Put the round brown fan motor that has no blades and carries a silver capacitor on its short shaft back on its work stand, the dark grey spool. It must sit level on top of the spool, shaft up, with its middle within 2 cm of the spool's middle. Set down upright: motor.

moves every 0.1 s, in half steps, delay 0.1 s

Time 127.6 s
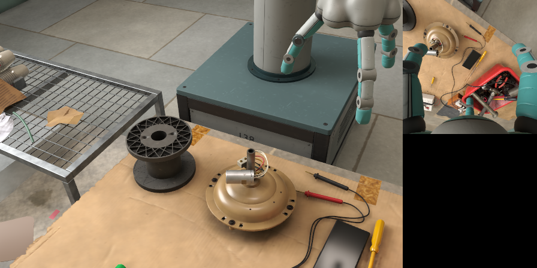C540 R557602403500600500586500449185t500394679i591553679m409553679e565435448

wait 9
R497500500t500501500i499500500m501500500
R483504500500496503500t500503501i497498501m503498501
R465510502500490506500t500509503i488493504m512493504
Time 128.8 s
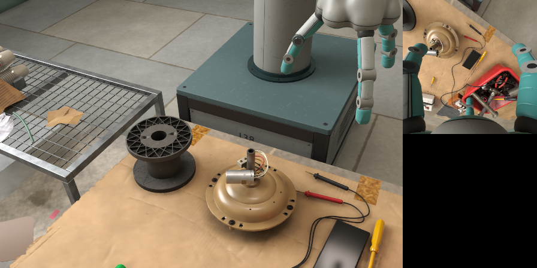C540 R557602403500600500587500450185t500395679i591553679m409553679e565435448

R445516505503486508500t500504500i497498500m503498500
R429522507503482511500t500508499i494496499m506497499
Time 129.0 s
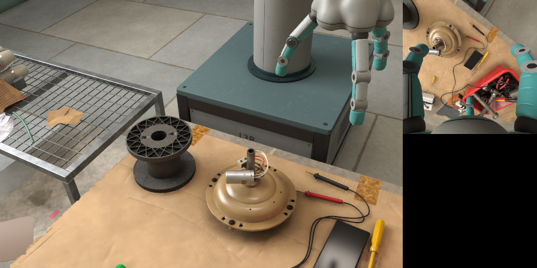C540 R552604403497600501589503454177t500400681i585549681m415549681e562437447

R417532505502478516500t500505499i500500499m500500499
R410540504502476516500t500504501i494497501m506496501
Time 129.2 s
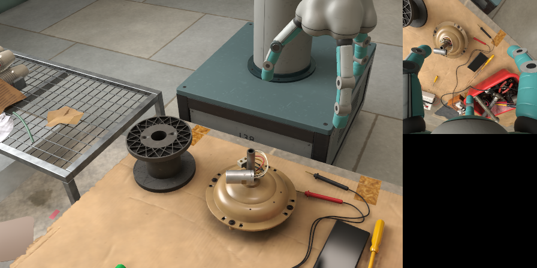C540 R543607404493600502592507461172t500404680i583548680m417548680e559440446

R412548504502474516500t500500499i499499499m501499499
R418556504500474517500t500508499i493496499m507496499
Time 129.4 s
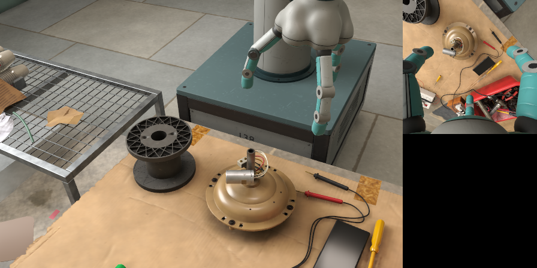C540 R533611404487599502594513470168t500406680i581547681m419547681e553444445

R432564504500476517500t500509499i494497498m506497498
R448568502502478516500t500509500i492496499m508496499
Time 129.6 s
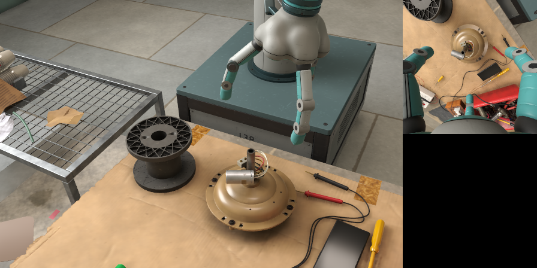C540 R524618405481598501596519479159t500410679i577544680m423545680e549451445

R463564500500482514500t500507499i492496499m508496499
R479558499499486510500t500506500i493495500m507496500
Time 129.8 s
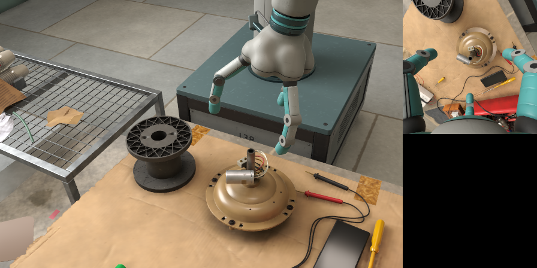C540 R519626406476597501596524487148t500416679i572542679m428542679e546459446

R490546499499488507500t500506500i496497500
R496532499500492506500t500506500i496497500m505497500
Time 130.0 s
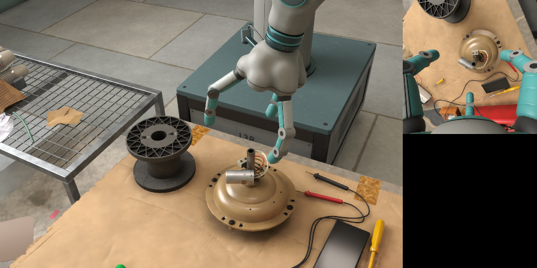C540 R517632405473596500596527492139t500420679i568539679m432540679e546465446

R499516499499496504500t500501500i492496500m508495500
Ri497499500m502498500
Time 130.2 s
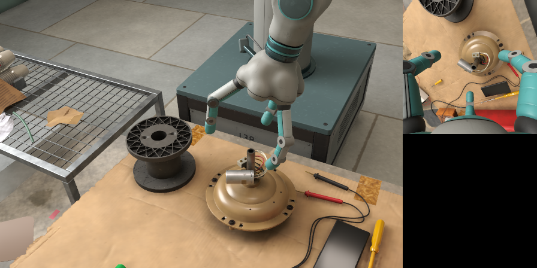C540 R517635405471596500596529495133t500424679i566538679m435538679e546467447

Rt500502500
Rt500504500i495497500m504497500
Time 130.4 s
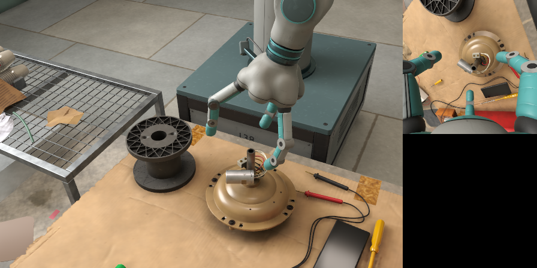C540 R517635405470596499595530495129t500422679i563536679m437536679e546467447

R501502501t500505500i498498500m502499500
R506510500500494500500t500505500m502499500
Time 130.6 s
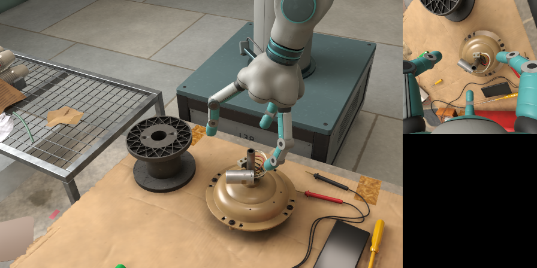C540 R517635405470596499595529495124t500425679i561535679m439535679e546467447

R508520500500490500500t500502500i497498500m504498500
R508534500500488500500t500509500i487493499m513493499
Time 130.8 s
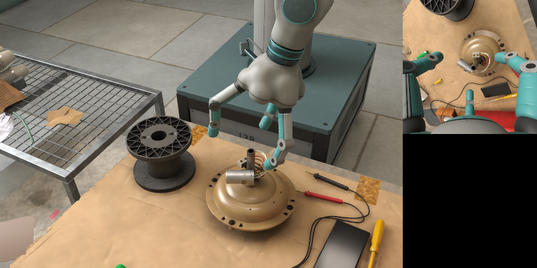C540 R517636405470596498596530497121t500428679i560535679m439535679e546469448

R510544498499486499500t500504500i496498500m504498500
R508552500499488499500t500504500
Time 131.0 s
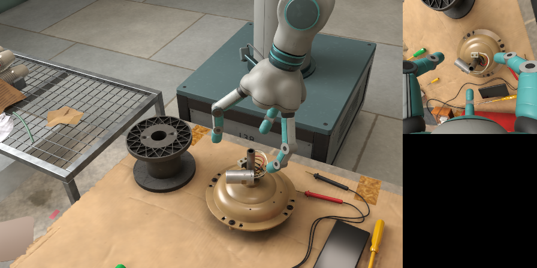C540 R518641405471596497596529502108t500432679i554531678m446531678e546474448

R506552500500492500500t500505500i495497500m505497500
R503550500t500509499i488493498m512493498
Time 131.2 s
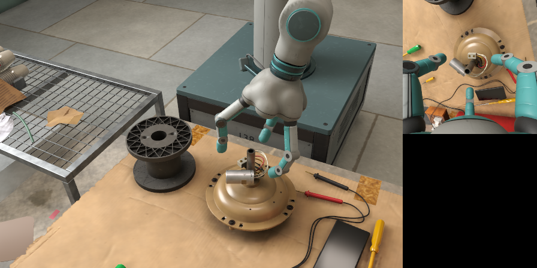C540 R519647405471596496595529506109t500434679i555532679m445532679e546480449

R501544499t500505500i496498500m504498500
R500538500t500501500i500500501m501500500
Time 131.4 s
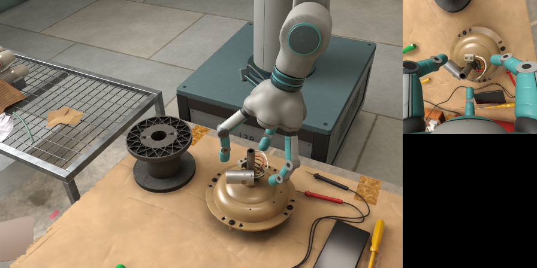C540 R519652405471596496595529507093t500440679i547527678m453527678e546485448

R500532497t500505500i495497500m505497500
R500522497t500505500i498499500m502499500
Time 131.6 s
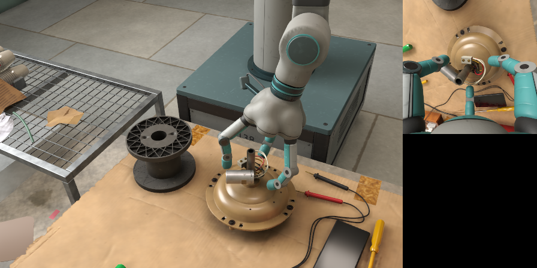C540 R519656405471596496595529507095t500440679i549528679m452528678e546489449

R500516500t500505500i496498500m503498500
R500512500t500505500m502499500
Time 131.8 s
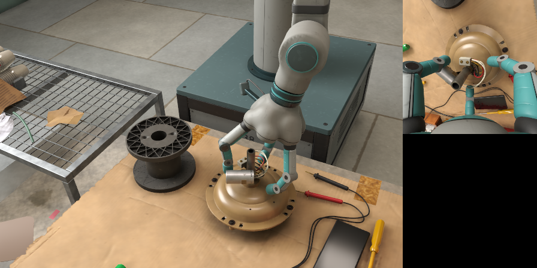C540 R519658405471596496595529507087t500444679i545526678m455526678e546491449

R500508500t500505500i496498500m503498500
R500506500t500505500i496498500m503498501
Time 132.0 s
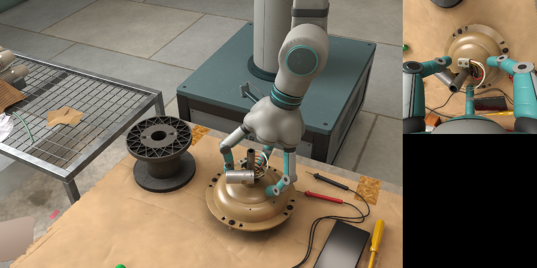C540 R519660405471596495595529507083t500447679i544525679m456525678e546492449

R500504500t500509496i496498500m503498501
R499504499t500505500i496498498m504498499
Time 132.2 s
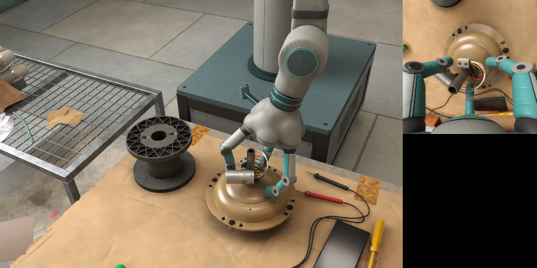C540 R519660405471596496595529507078t500450679i541524679m458524679e546492449

R497504500t500508492i492495488m509495488
R496504501t500506492i495497492m504498494
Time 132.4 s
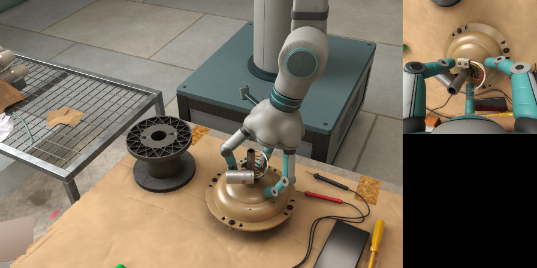C540 R519661405471596495595529507070t500455677i539523677m461523678e546493449

R496504499t500507491i496498492m505497490
R496506499t500505493i496498493m503498493
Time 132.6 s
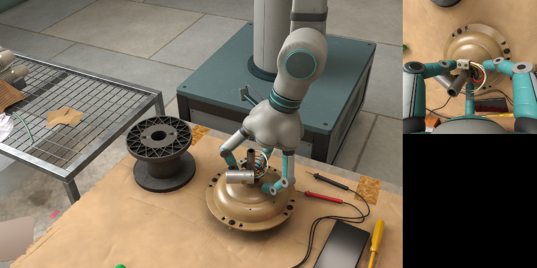C540 R519661405471596495595529507060t500460670i534520670m465520671e546494449

R497506500t500509492i496498493m509495491
R499504499i496498494m504498494
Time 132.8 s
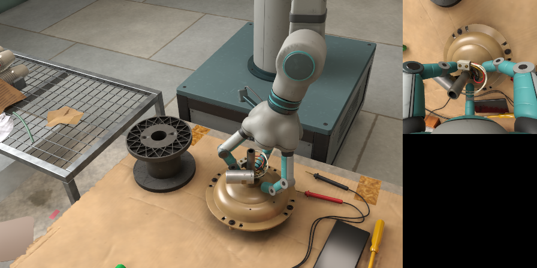C540 R518662405471596496595529507052t500464666i531518665m469518665e545494449

R499502499t500506497i492495497m508495497
R500502500t500504499i496498499m504498499
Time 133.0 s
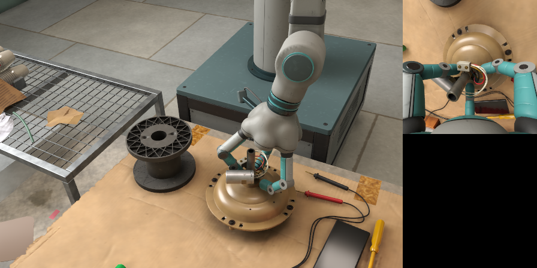C540 R518662405471596495595529507044t500470661i529517662m473516661e545495449

R500502500t500504500i495497500m504497500
Rt500495502i497498498m503498498
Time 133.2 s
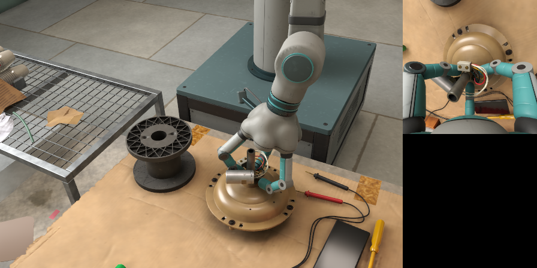C540 R518663405471596495595529507037t500472661i525515661m476514661e545495449

Rt500499499i491495494m508495494
Rt500510492i482489489m518490489
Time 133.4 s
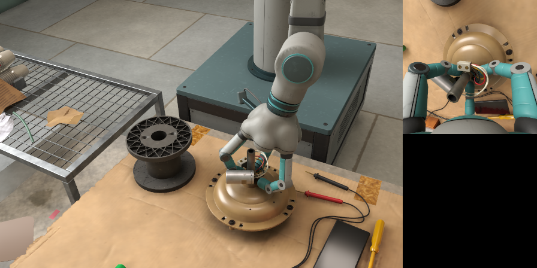C540 R518663405471596495595529507035t500470662i523514660m478513660e545495449

R500500500t500515490i480488487m519489488
Rm515492491
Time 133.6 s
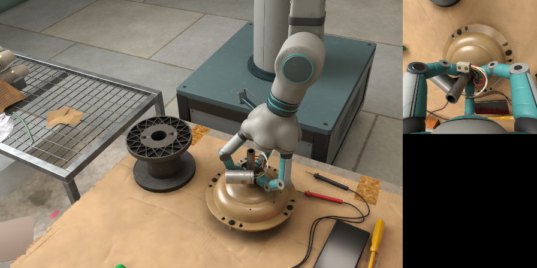C540 R518663405471596495595529507026t500473660i519512659m483509657e545495449

Rt500510493m514493492
Ri482490485m512495493
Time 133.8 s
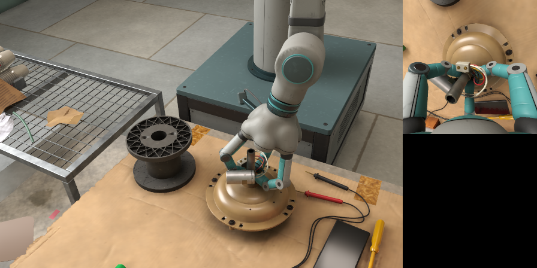C540 R518663405471596495595529506023t500475659i519511661m486506655e545496450

Rt500509494m511497495
Ri481489484m511498495
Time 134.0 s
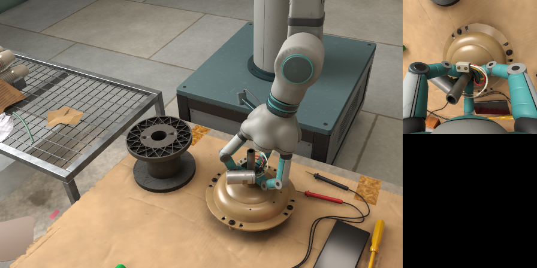C540 R518663405471596495595529506023t500475659i519512661m486505655e545496450

hold
hold
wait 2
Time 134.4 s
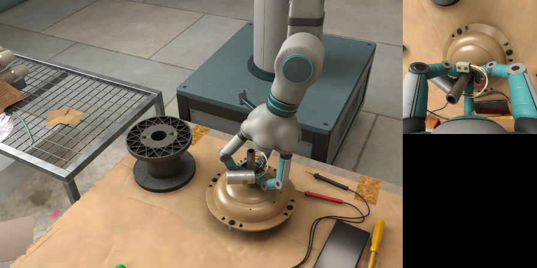C540 R518663405471596495595529506023t500475659i519512661m486505655e545496450

R501494501t500509495i481488483m511499496
hold
hold
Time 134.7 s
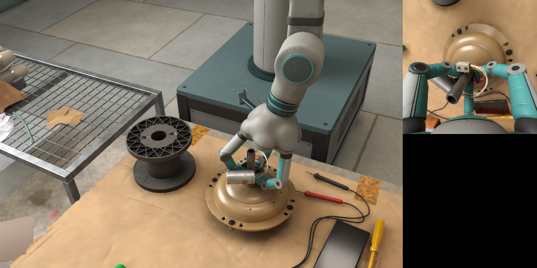C540 R518663405471596495595529506023t500475660i519512661m486506656e545495450

R501494501
R501492501i481487481m512500495
R501488499503500500500
R503484497504500501500
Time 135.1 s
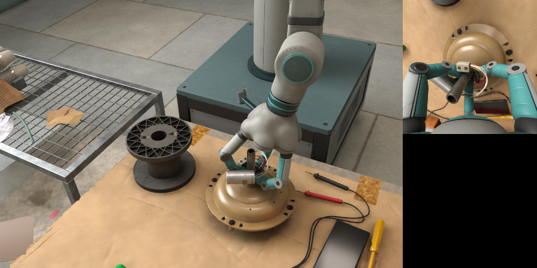C540 R518663405471596495595529506023t500475660i520512661m485506656e545495449

R504480493506500503500
R503474489509502503500t500509492i482489485m513496491
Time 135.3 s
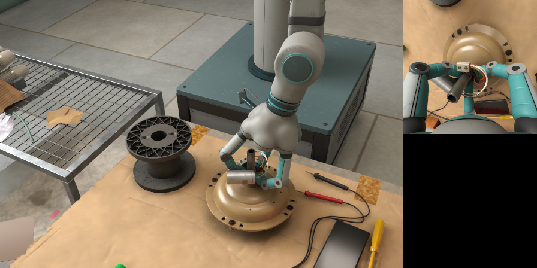C540 R518663405471596496595529507023t500475661i520512662m485506657e546495448

R503468486510502504500
R505464483511502506500
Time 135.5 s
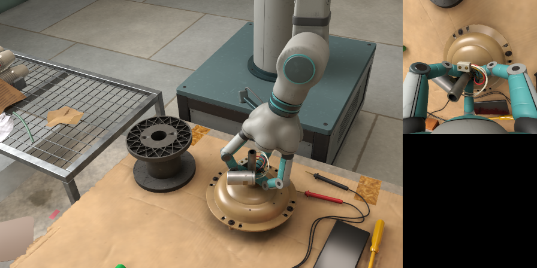C540 R518661404470595500595530507024t500475660i519514662m484506660e548494445

R505460483510502504500m515495486
R505452483509502503500
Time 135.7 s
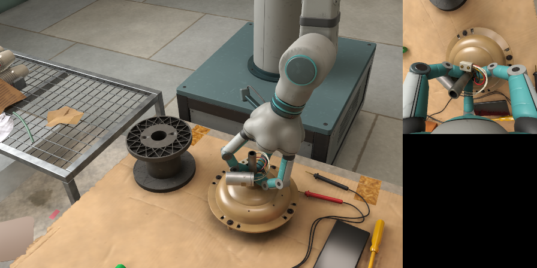C540 R519660404468595504595532508025t500476659i518517663m483507662e550493442

R507432484
R507432487504500501500
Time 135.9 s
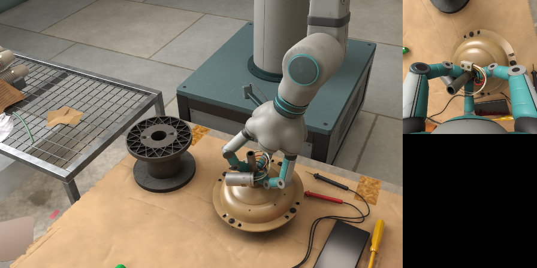C540 R519657403467594507594532508025t500476659i518517663m483507662e551489441

R504446490
R501462496
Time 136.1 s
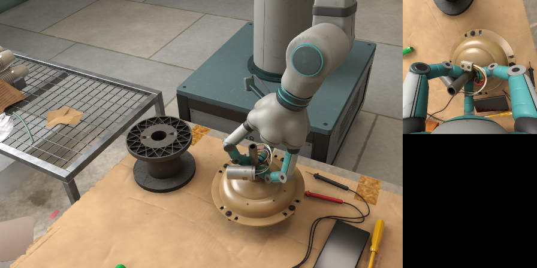C540 R519651402467594507594532509025t500476659i518517663m483507662e552485440

R500470497500500500500
R501472496
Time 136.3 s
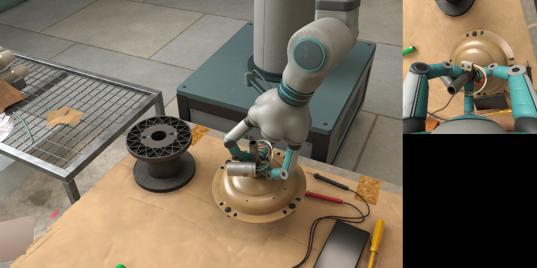C540 R519649402467594507594532509025t500476659i518517663m483507662e552484440

hold
hold
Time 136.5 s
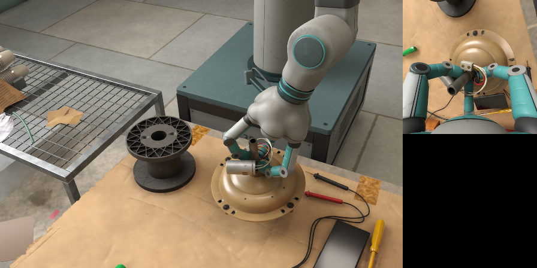C540 R519648402467594507594533509025t500476659i518517663m483507662e552483440

R503484500
hold
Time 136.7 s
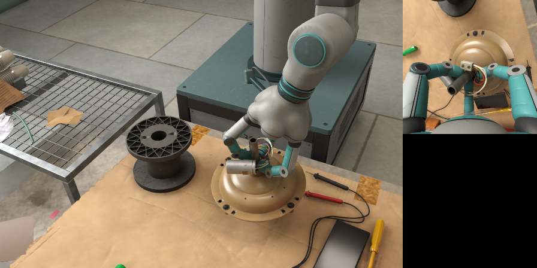C540 R519649402467594507594533509025t500476659i518517663m483507662e552483440

hold
R500474500
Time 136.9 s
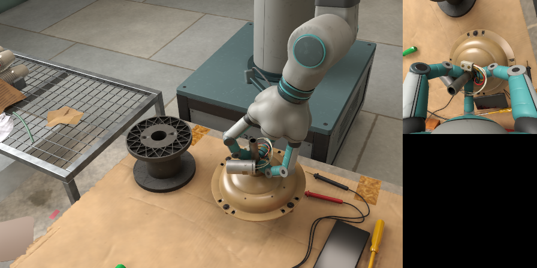C540 R519649402467594507594533509025t500476659i518517663m483507662e552483440

R497466503
R490456507
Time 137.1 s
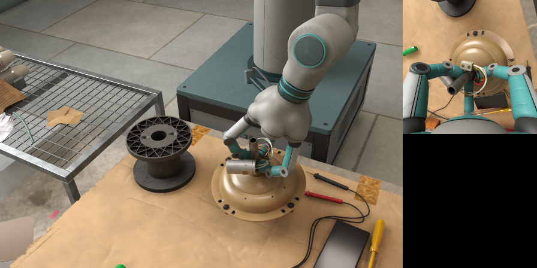C540 R519648402467594507594533508025t500476659i518517663m483507662e551481440

R485450507
R476444513
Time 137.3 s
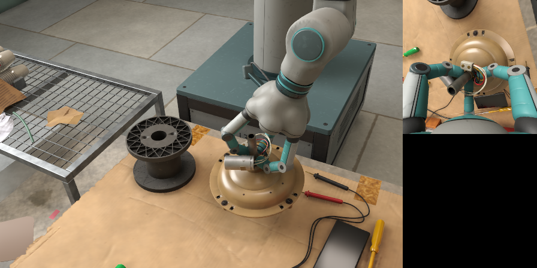C540 R517644403467594507594533509025t500476659i518517663m483507662e550477440

R468440519
R456436527
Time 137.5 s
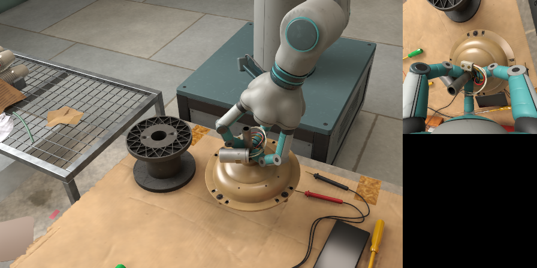C540 R514640405467594507594533509025t500476659i518517663m483507662e547472441

R448434533
R440438536
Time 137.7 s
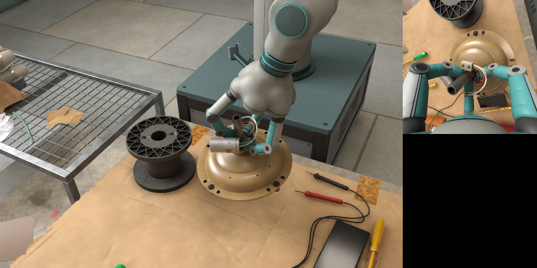C540 R509635408467594507594533509025t500476659i518517663m483507662e542466443

R433444540
R428452542
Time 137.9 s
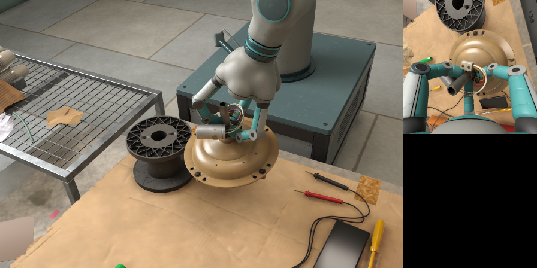C540 R502630413467594507594532509025t500476659i518517663m483507662e536462446

R427458543
R426464545
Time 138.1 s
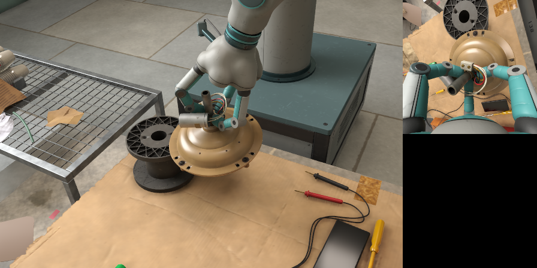C540 R494627418467594507594532509025t500476659i518517663m483507662e529459450

R426468545
R427476543
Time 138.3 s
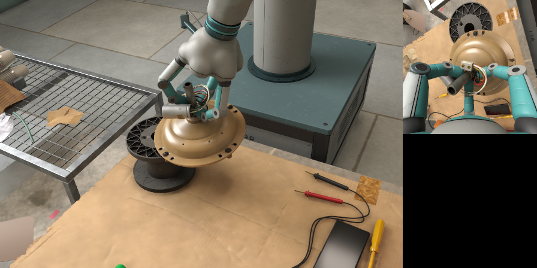C540 R485625423467594507594532509025t500476659i518517663m483507662e522457454

R433482540
R440486536
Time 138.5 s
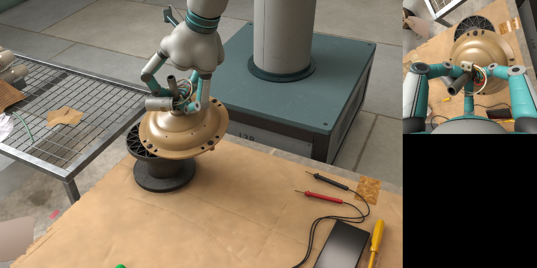C540 R477625428467594507594532509025t500476659i518517663m483507662e516457458

R448490530
R459494525
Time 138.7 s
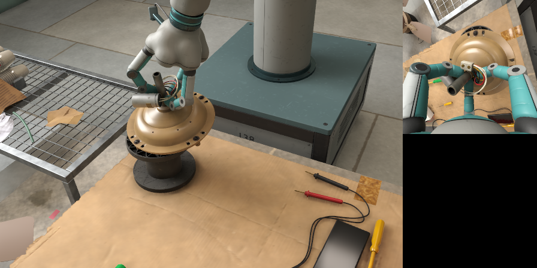C540 R470626432467594507594532508025t500476659i518517663m483507662e512458461

R469496520
R479494513
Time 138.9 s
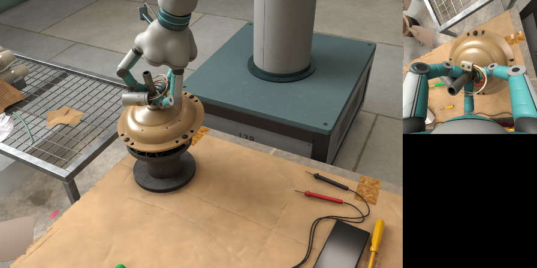C540 R466627435467594507594532509025t500476659i518517663m483507662e509459463

R486492509
R494488503
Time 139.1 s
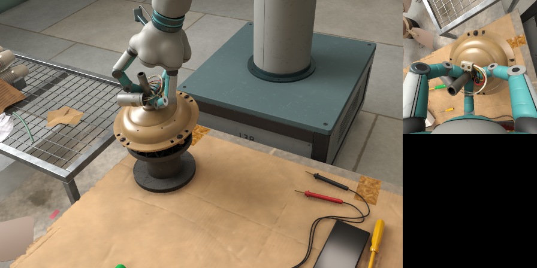C540 R464628436467594507594532509025t500476659i518517663m483507662e508461464

hold
hold
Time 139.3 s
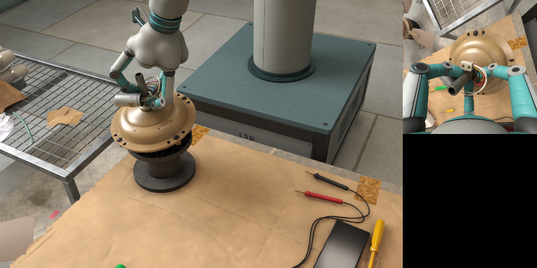C540 R463629436467594507594533509025t500476659i518517663m483507662e508461464

R501482499
hold
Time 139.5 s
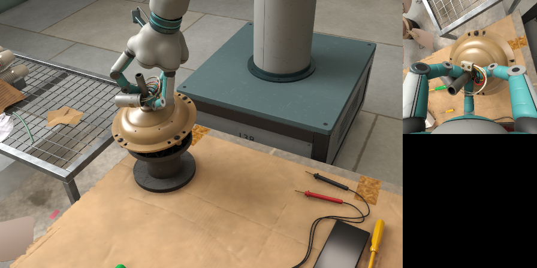C540 R463629436467594507594533509025t500476659i518517663m483507662e508461464

R501486501
R503488506
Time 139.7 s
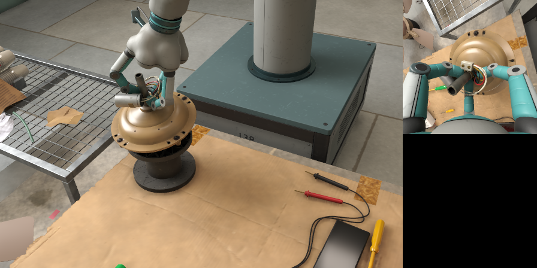C540 R463629436467594507594533509025t500476659i518517663m483507662e508461464

R503490506
R501490504
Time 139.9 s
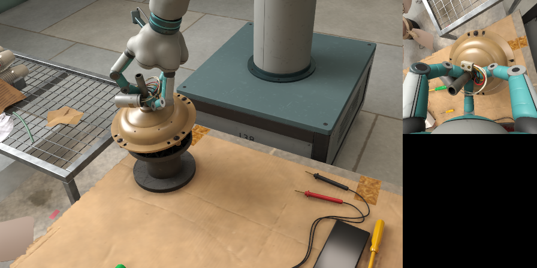C540 R463630437467594507594533509025t500476659i518517663m483507662e507462465

R501492501
R501492499
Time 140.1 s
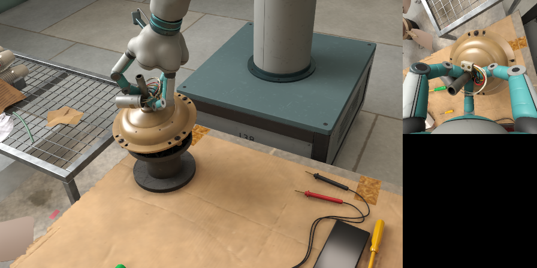C540 R463631438467594507594533509025t500476659i518517663m483507662e507463465

R501490499
R500486497500500500500
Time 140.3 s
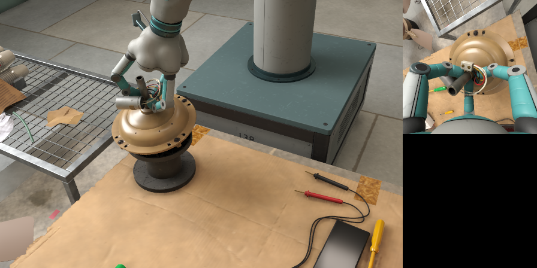C540 R463632438467594507594533509025t500476659i518517663m483507662e507464465

R499484496499500501500
R500486497
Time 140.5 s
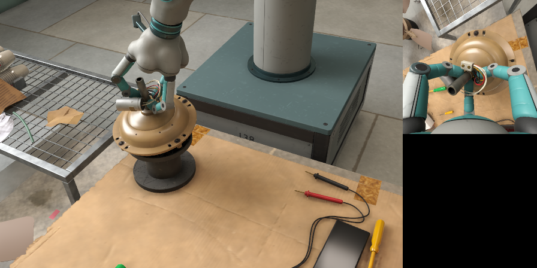C540 R463632437466594507594533508025t500476659i518517663m483507662e507464465

R504488501499498501500
R507492504496498504500e499510513
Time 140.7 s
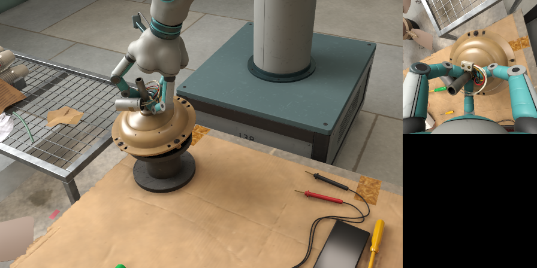C540 R463632437466594506594533508025t500476659i518517663m483507662e507464466

R510498510496500504500e500514517
R513500513496500504500e503518520
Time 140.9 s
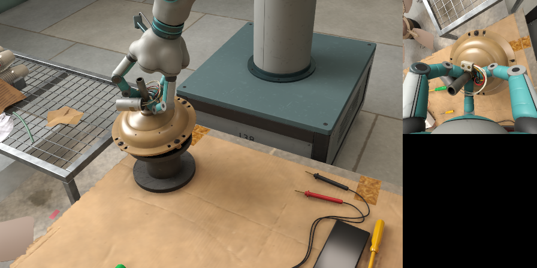C540 R463633438464593504593536508025t500476659i518517663m483507661e508465468

R511502511496498504500e503520520
R511504511e500520514
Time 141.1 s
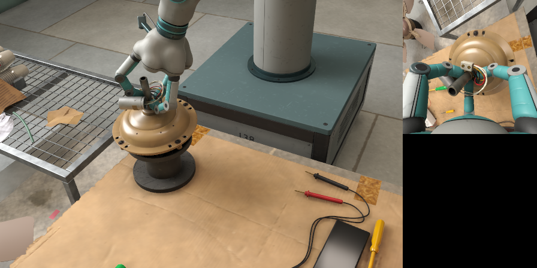C540 R464634439462593502592538508025t500476658i518517663m483507661e509466470

R507502507e499516507
R503498503500500500500e497512500
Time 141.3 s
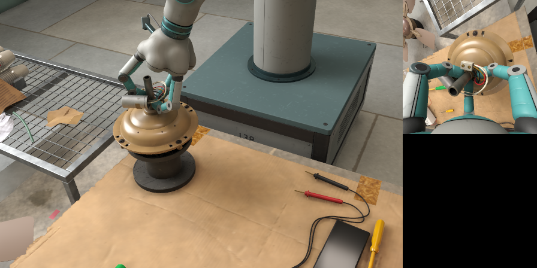C540 R465634440461592501592538508024t500476658i518516663m483506660e509467472

Rt500507495i483485483m515495488e494510497
hold
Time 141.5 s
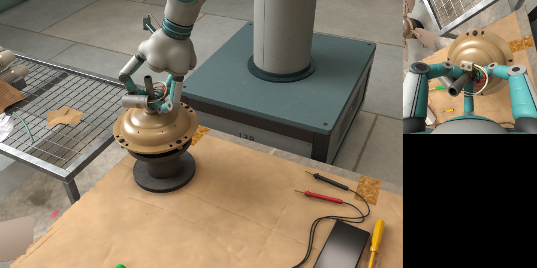C540 R465634440461592501592539507024t500476658i518516662m483506660e509467472

R503484500500500500500
hold
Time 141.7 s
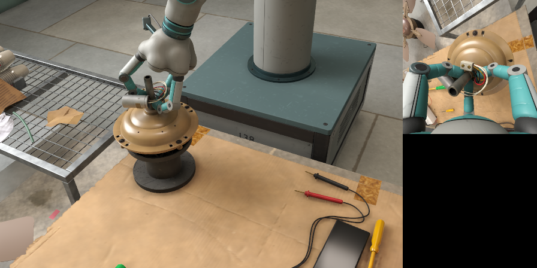C540 R465634440461592501592539507025t500476658i518516662m483506660e509467472

hold
hold
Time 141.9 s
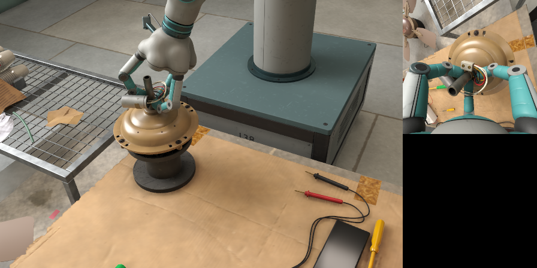C540 R465634439461592500592539507025t500476658i518517663m483506661e509467472

R503486500
R503482500m516494486
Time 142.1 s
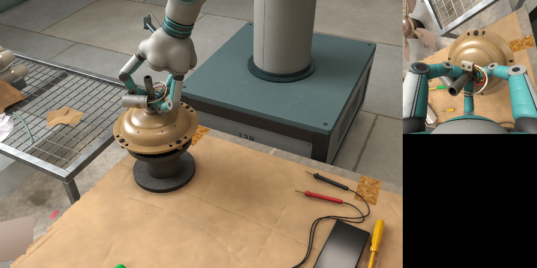C540 R465634439461592500592539507025t500476658i518517663m483506661e509467472

hold
R503484500
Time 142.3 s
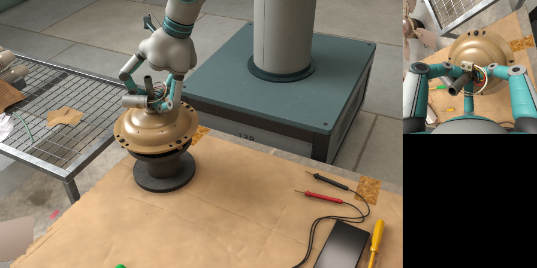C540 R465634439461592500592539507025t500476659i518517663m483506661e509467472

Rt500508494
hold
R503482500
hold
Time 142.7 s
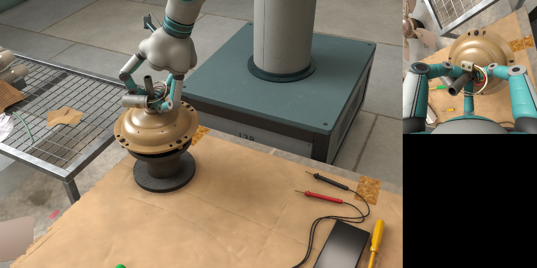C540 R465634440461592500592539507025t500476659i518517663m483507661e509467472

R503484500
hold
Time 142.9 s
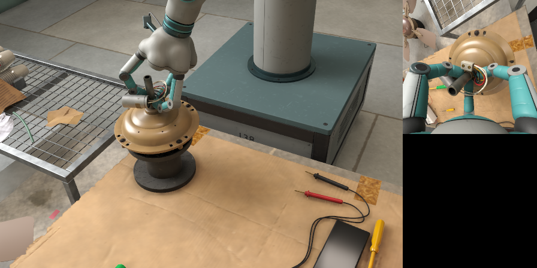C540 R466634440461592500592539507025t500476659i518517663m483507661e509466472

R500504500500500500500t500505496i489489490m511496491
R499512501t500501499i497497498m503499498
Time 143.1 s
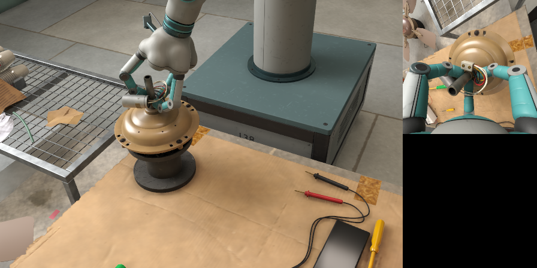C540 R465634439461592500592539507025t500476659i518517662m483507660e509467472

R499512501501502499500t500498500i501501500m498501501
Rt500497500i502502500m496502502
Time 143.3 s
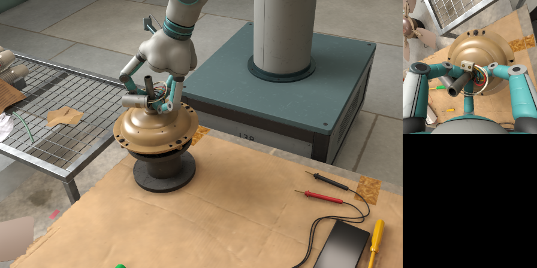C540 R465635439461592500592539507025t500476658i520517663m484506659e509468472

R503506506503502497500t500497501i500500499m497502502
R507502507501506499500t500496501i501501499m496502501
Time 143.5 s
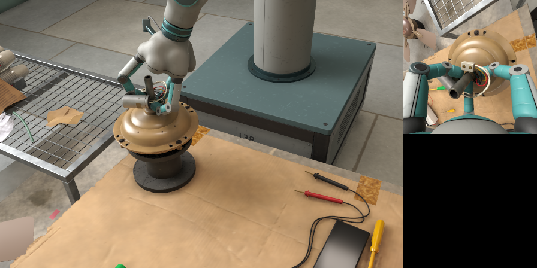C540 R464635439461592501592539506030t500474658i522519663m482507660e509468472

R506502506500508500500t500493502i507503499m489507501
R506500506499506499500i509501498m490508500
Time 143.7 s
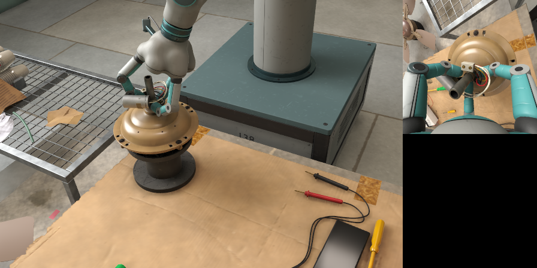C540 R465635439461592502592539504033t500472659i522519663m480508661e509468471

R506498503499506499500i507499499m492507500
R504498501500506500500t500495507i506500505m494506506
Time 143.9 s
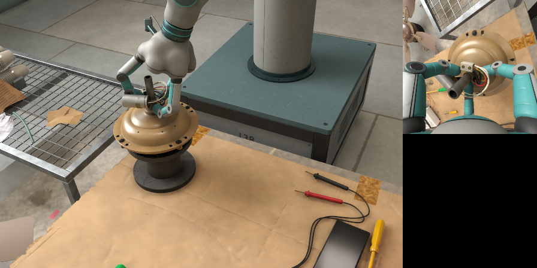C540 R465635440461592502592539501046t500467660i528520662m472514661e510468471

R503496500500504500500t500495508i507502511m492506512
R504494501499504499500t500494510i505502510m495504510
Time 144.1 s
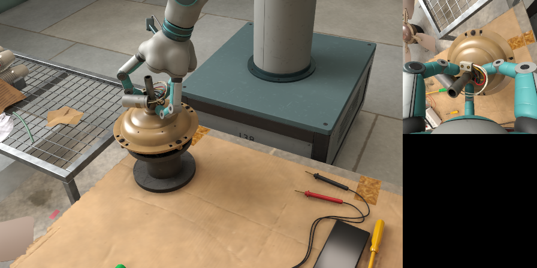C540 R465635439461592502592539499053t500465664i532520665m469518665e510467471

R503494500499504499500t500496506i504502508m495503508
R501496499500504500500t500494510i504502508m496503508
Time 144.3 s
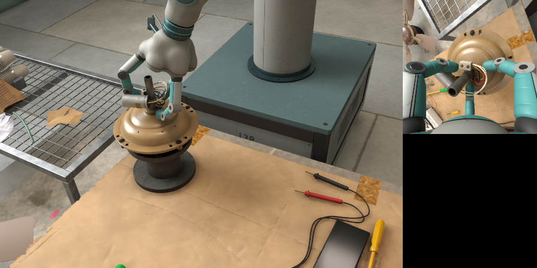C540 R466634439462592502592538498062t500461670i536521672m464521672e510467471

R501496499500504500500t500495506i504502506m496502506
R500496500t500492505i505502503m495503503
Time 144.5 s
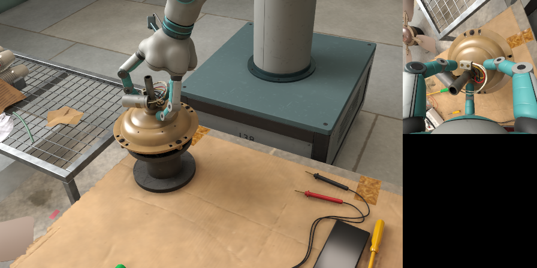C540 R466634439462592503592538496069t500457676i539523677m461523677e510466470

R499494499m497502501
R499492499t500492501i506503500m494503500
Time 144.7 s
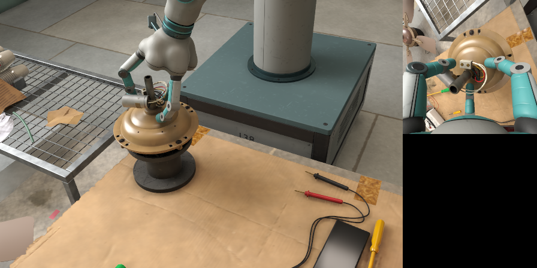C540 R466633439462592503592538496075t500453678i541524679m459524679e510466470

R500492500t500492500i507504500m493504500
R500488500t500492500i507504500m493504500
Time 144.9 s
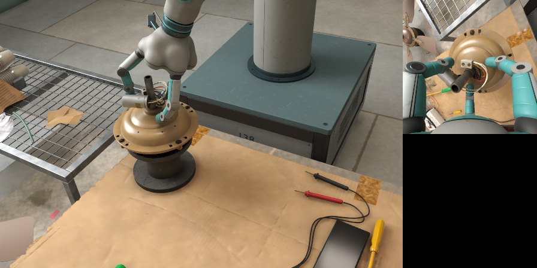C540 R466632439462592503592538496083t500449679i544526679m456525679e510465470

R500484500t500494500i506503500m494503500
R500478500t500494500i506503500m494503500
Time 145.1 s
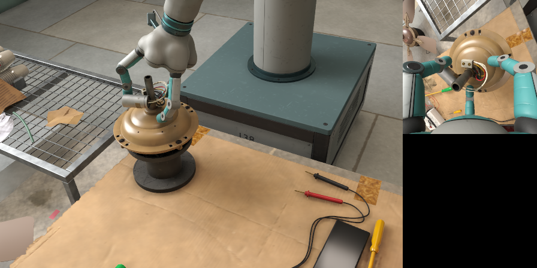C540 R466631439462592503592538496093t500444679i548528679m451528679e510463470

R500472503t500493500i507504500m494504500
R499460499t500493500i506504500m494504500
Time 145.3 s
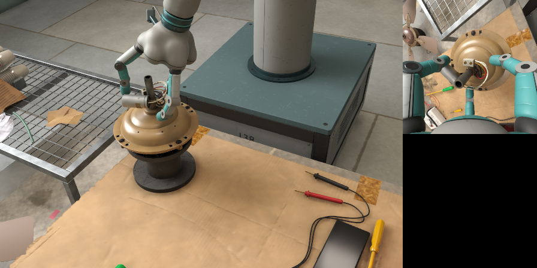C540 R466628439462592503592538496100t500440679i552530679m448530679e511460471

R500450500
R500438500
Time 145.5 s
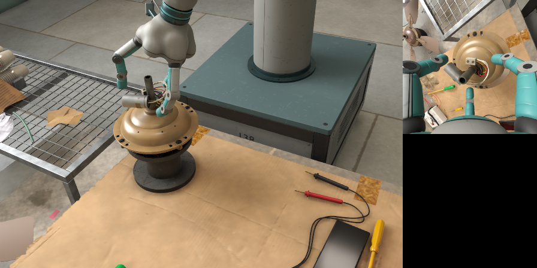C540 R466624439462592503592538496109t500436679i556532679m445532679e512455471

R499430501
R497430500
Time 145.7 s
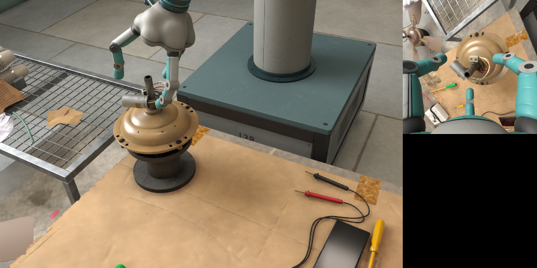C540 R466616439462592503592538496111t500435679i556533679m443533679e513448473

R500436500
R501450501
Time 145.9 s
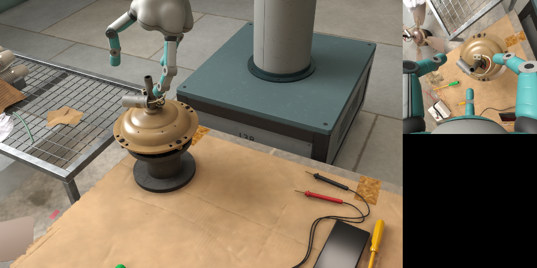C540 R466609439462592503592538496111t500435679i557533679m443533679e514442474

R500464500
R500482500
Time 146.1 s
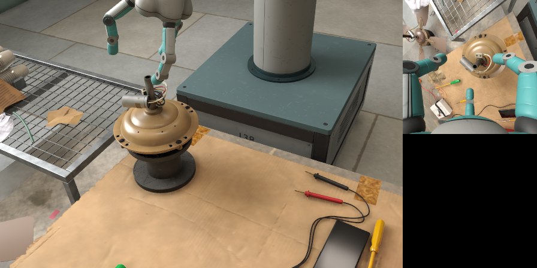C540 R466604439462592503592538496111t500435679i557533679m443533679e515438474

hold
hold
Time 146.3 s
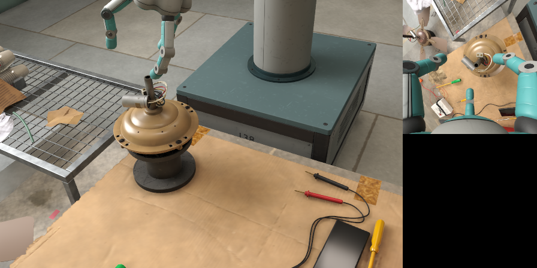C540 R466602439462592503592538496111t500435679i557533679m443533679e515437474

hold
hold
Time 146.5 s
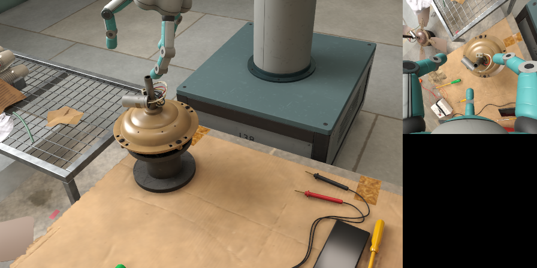C540 R466602439462592503592538496111t500435679i557533679m443533679e515437474

hold
R499502499
hold
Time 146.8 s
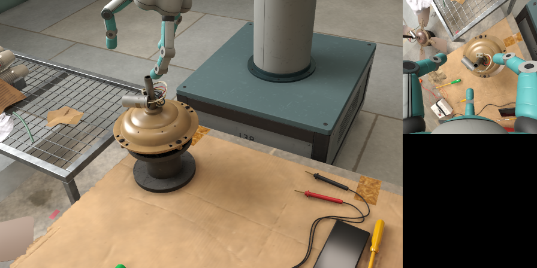C540 R466602439462592503592538496111t500435679i557533679m443533679e515438474

hold
hold
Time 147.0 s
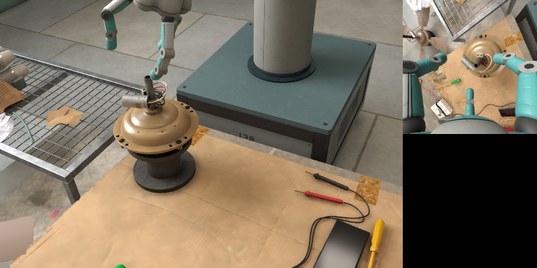C540 R465603439462592503592538496111t500435679i557533679m443533679e515438474

hold
hold
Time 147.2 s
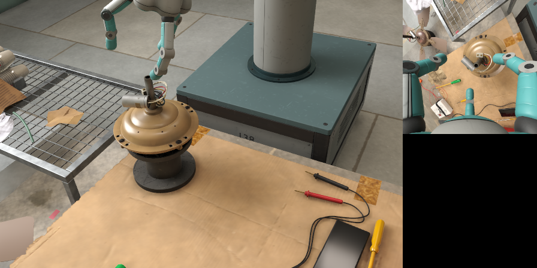C540 R465603439462592503592538496111t500435679i557533679m443533679e515438474

hold
hold
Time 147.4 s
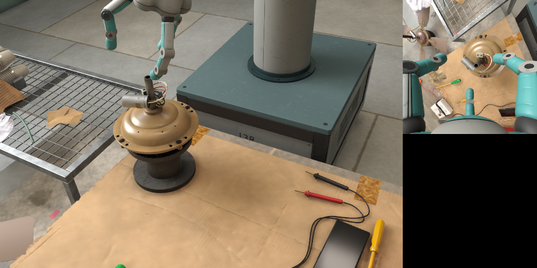C540 R465603439462592503592538496111t500435679i557533679m443533679e515438474

hold
hold
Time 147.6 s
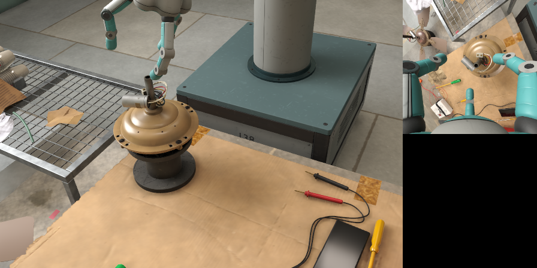C540 R465603439462592503592538496111t500435679i557533679m443533679e515438474

done
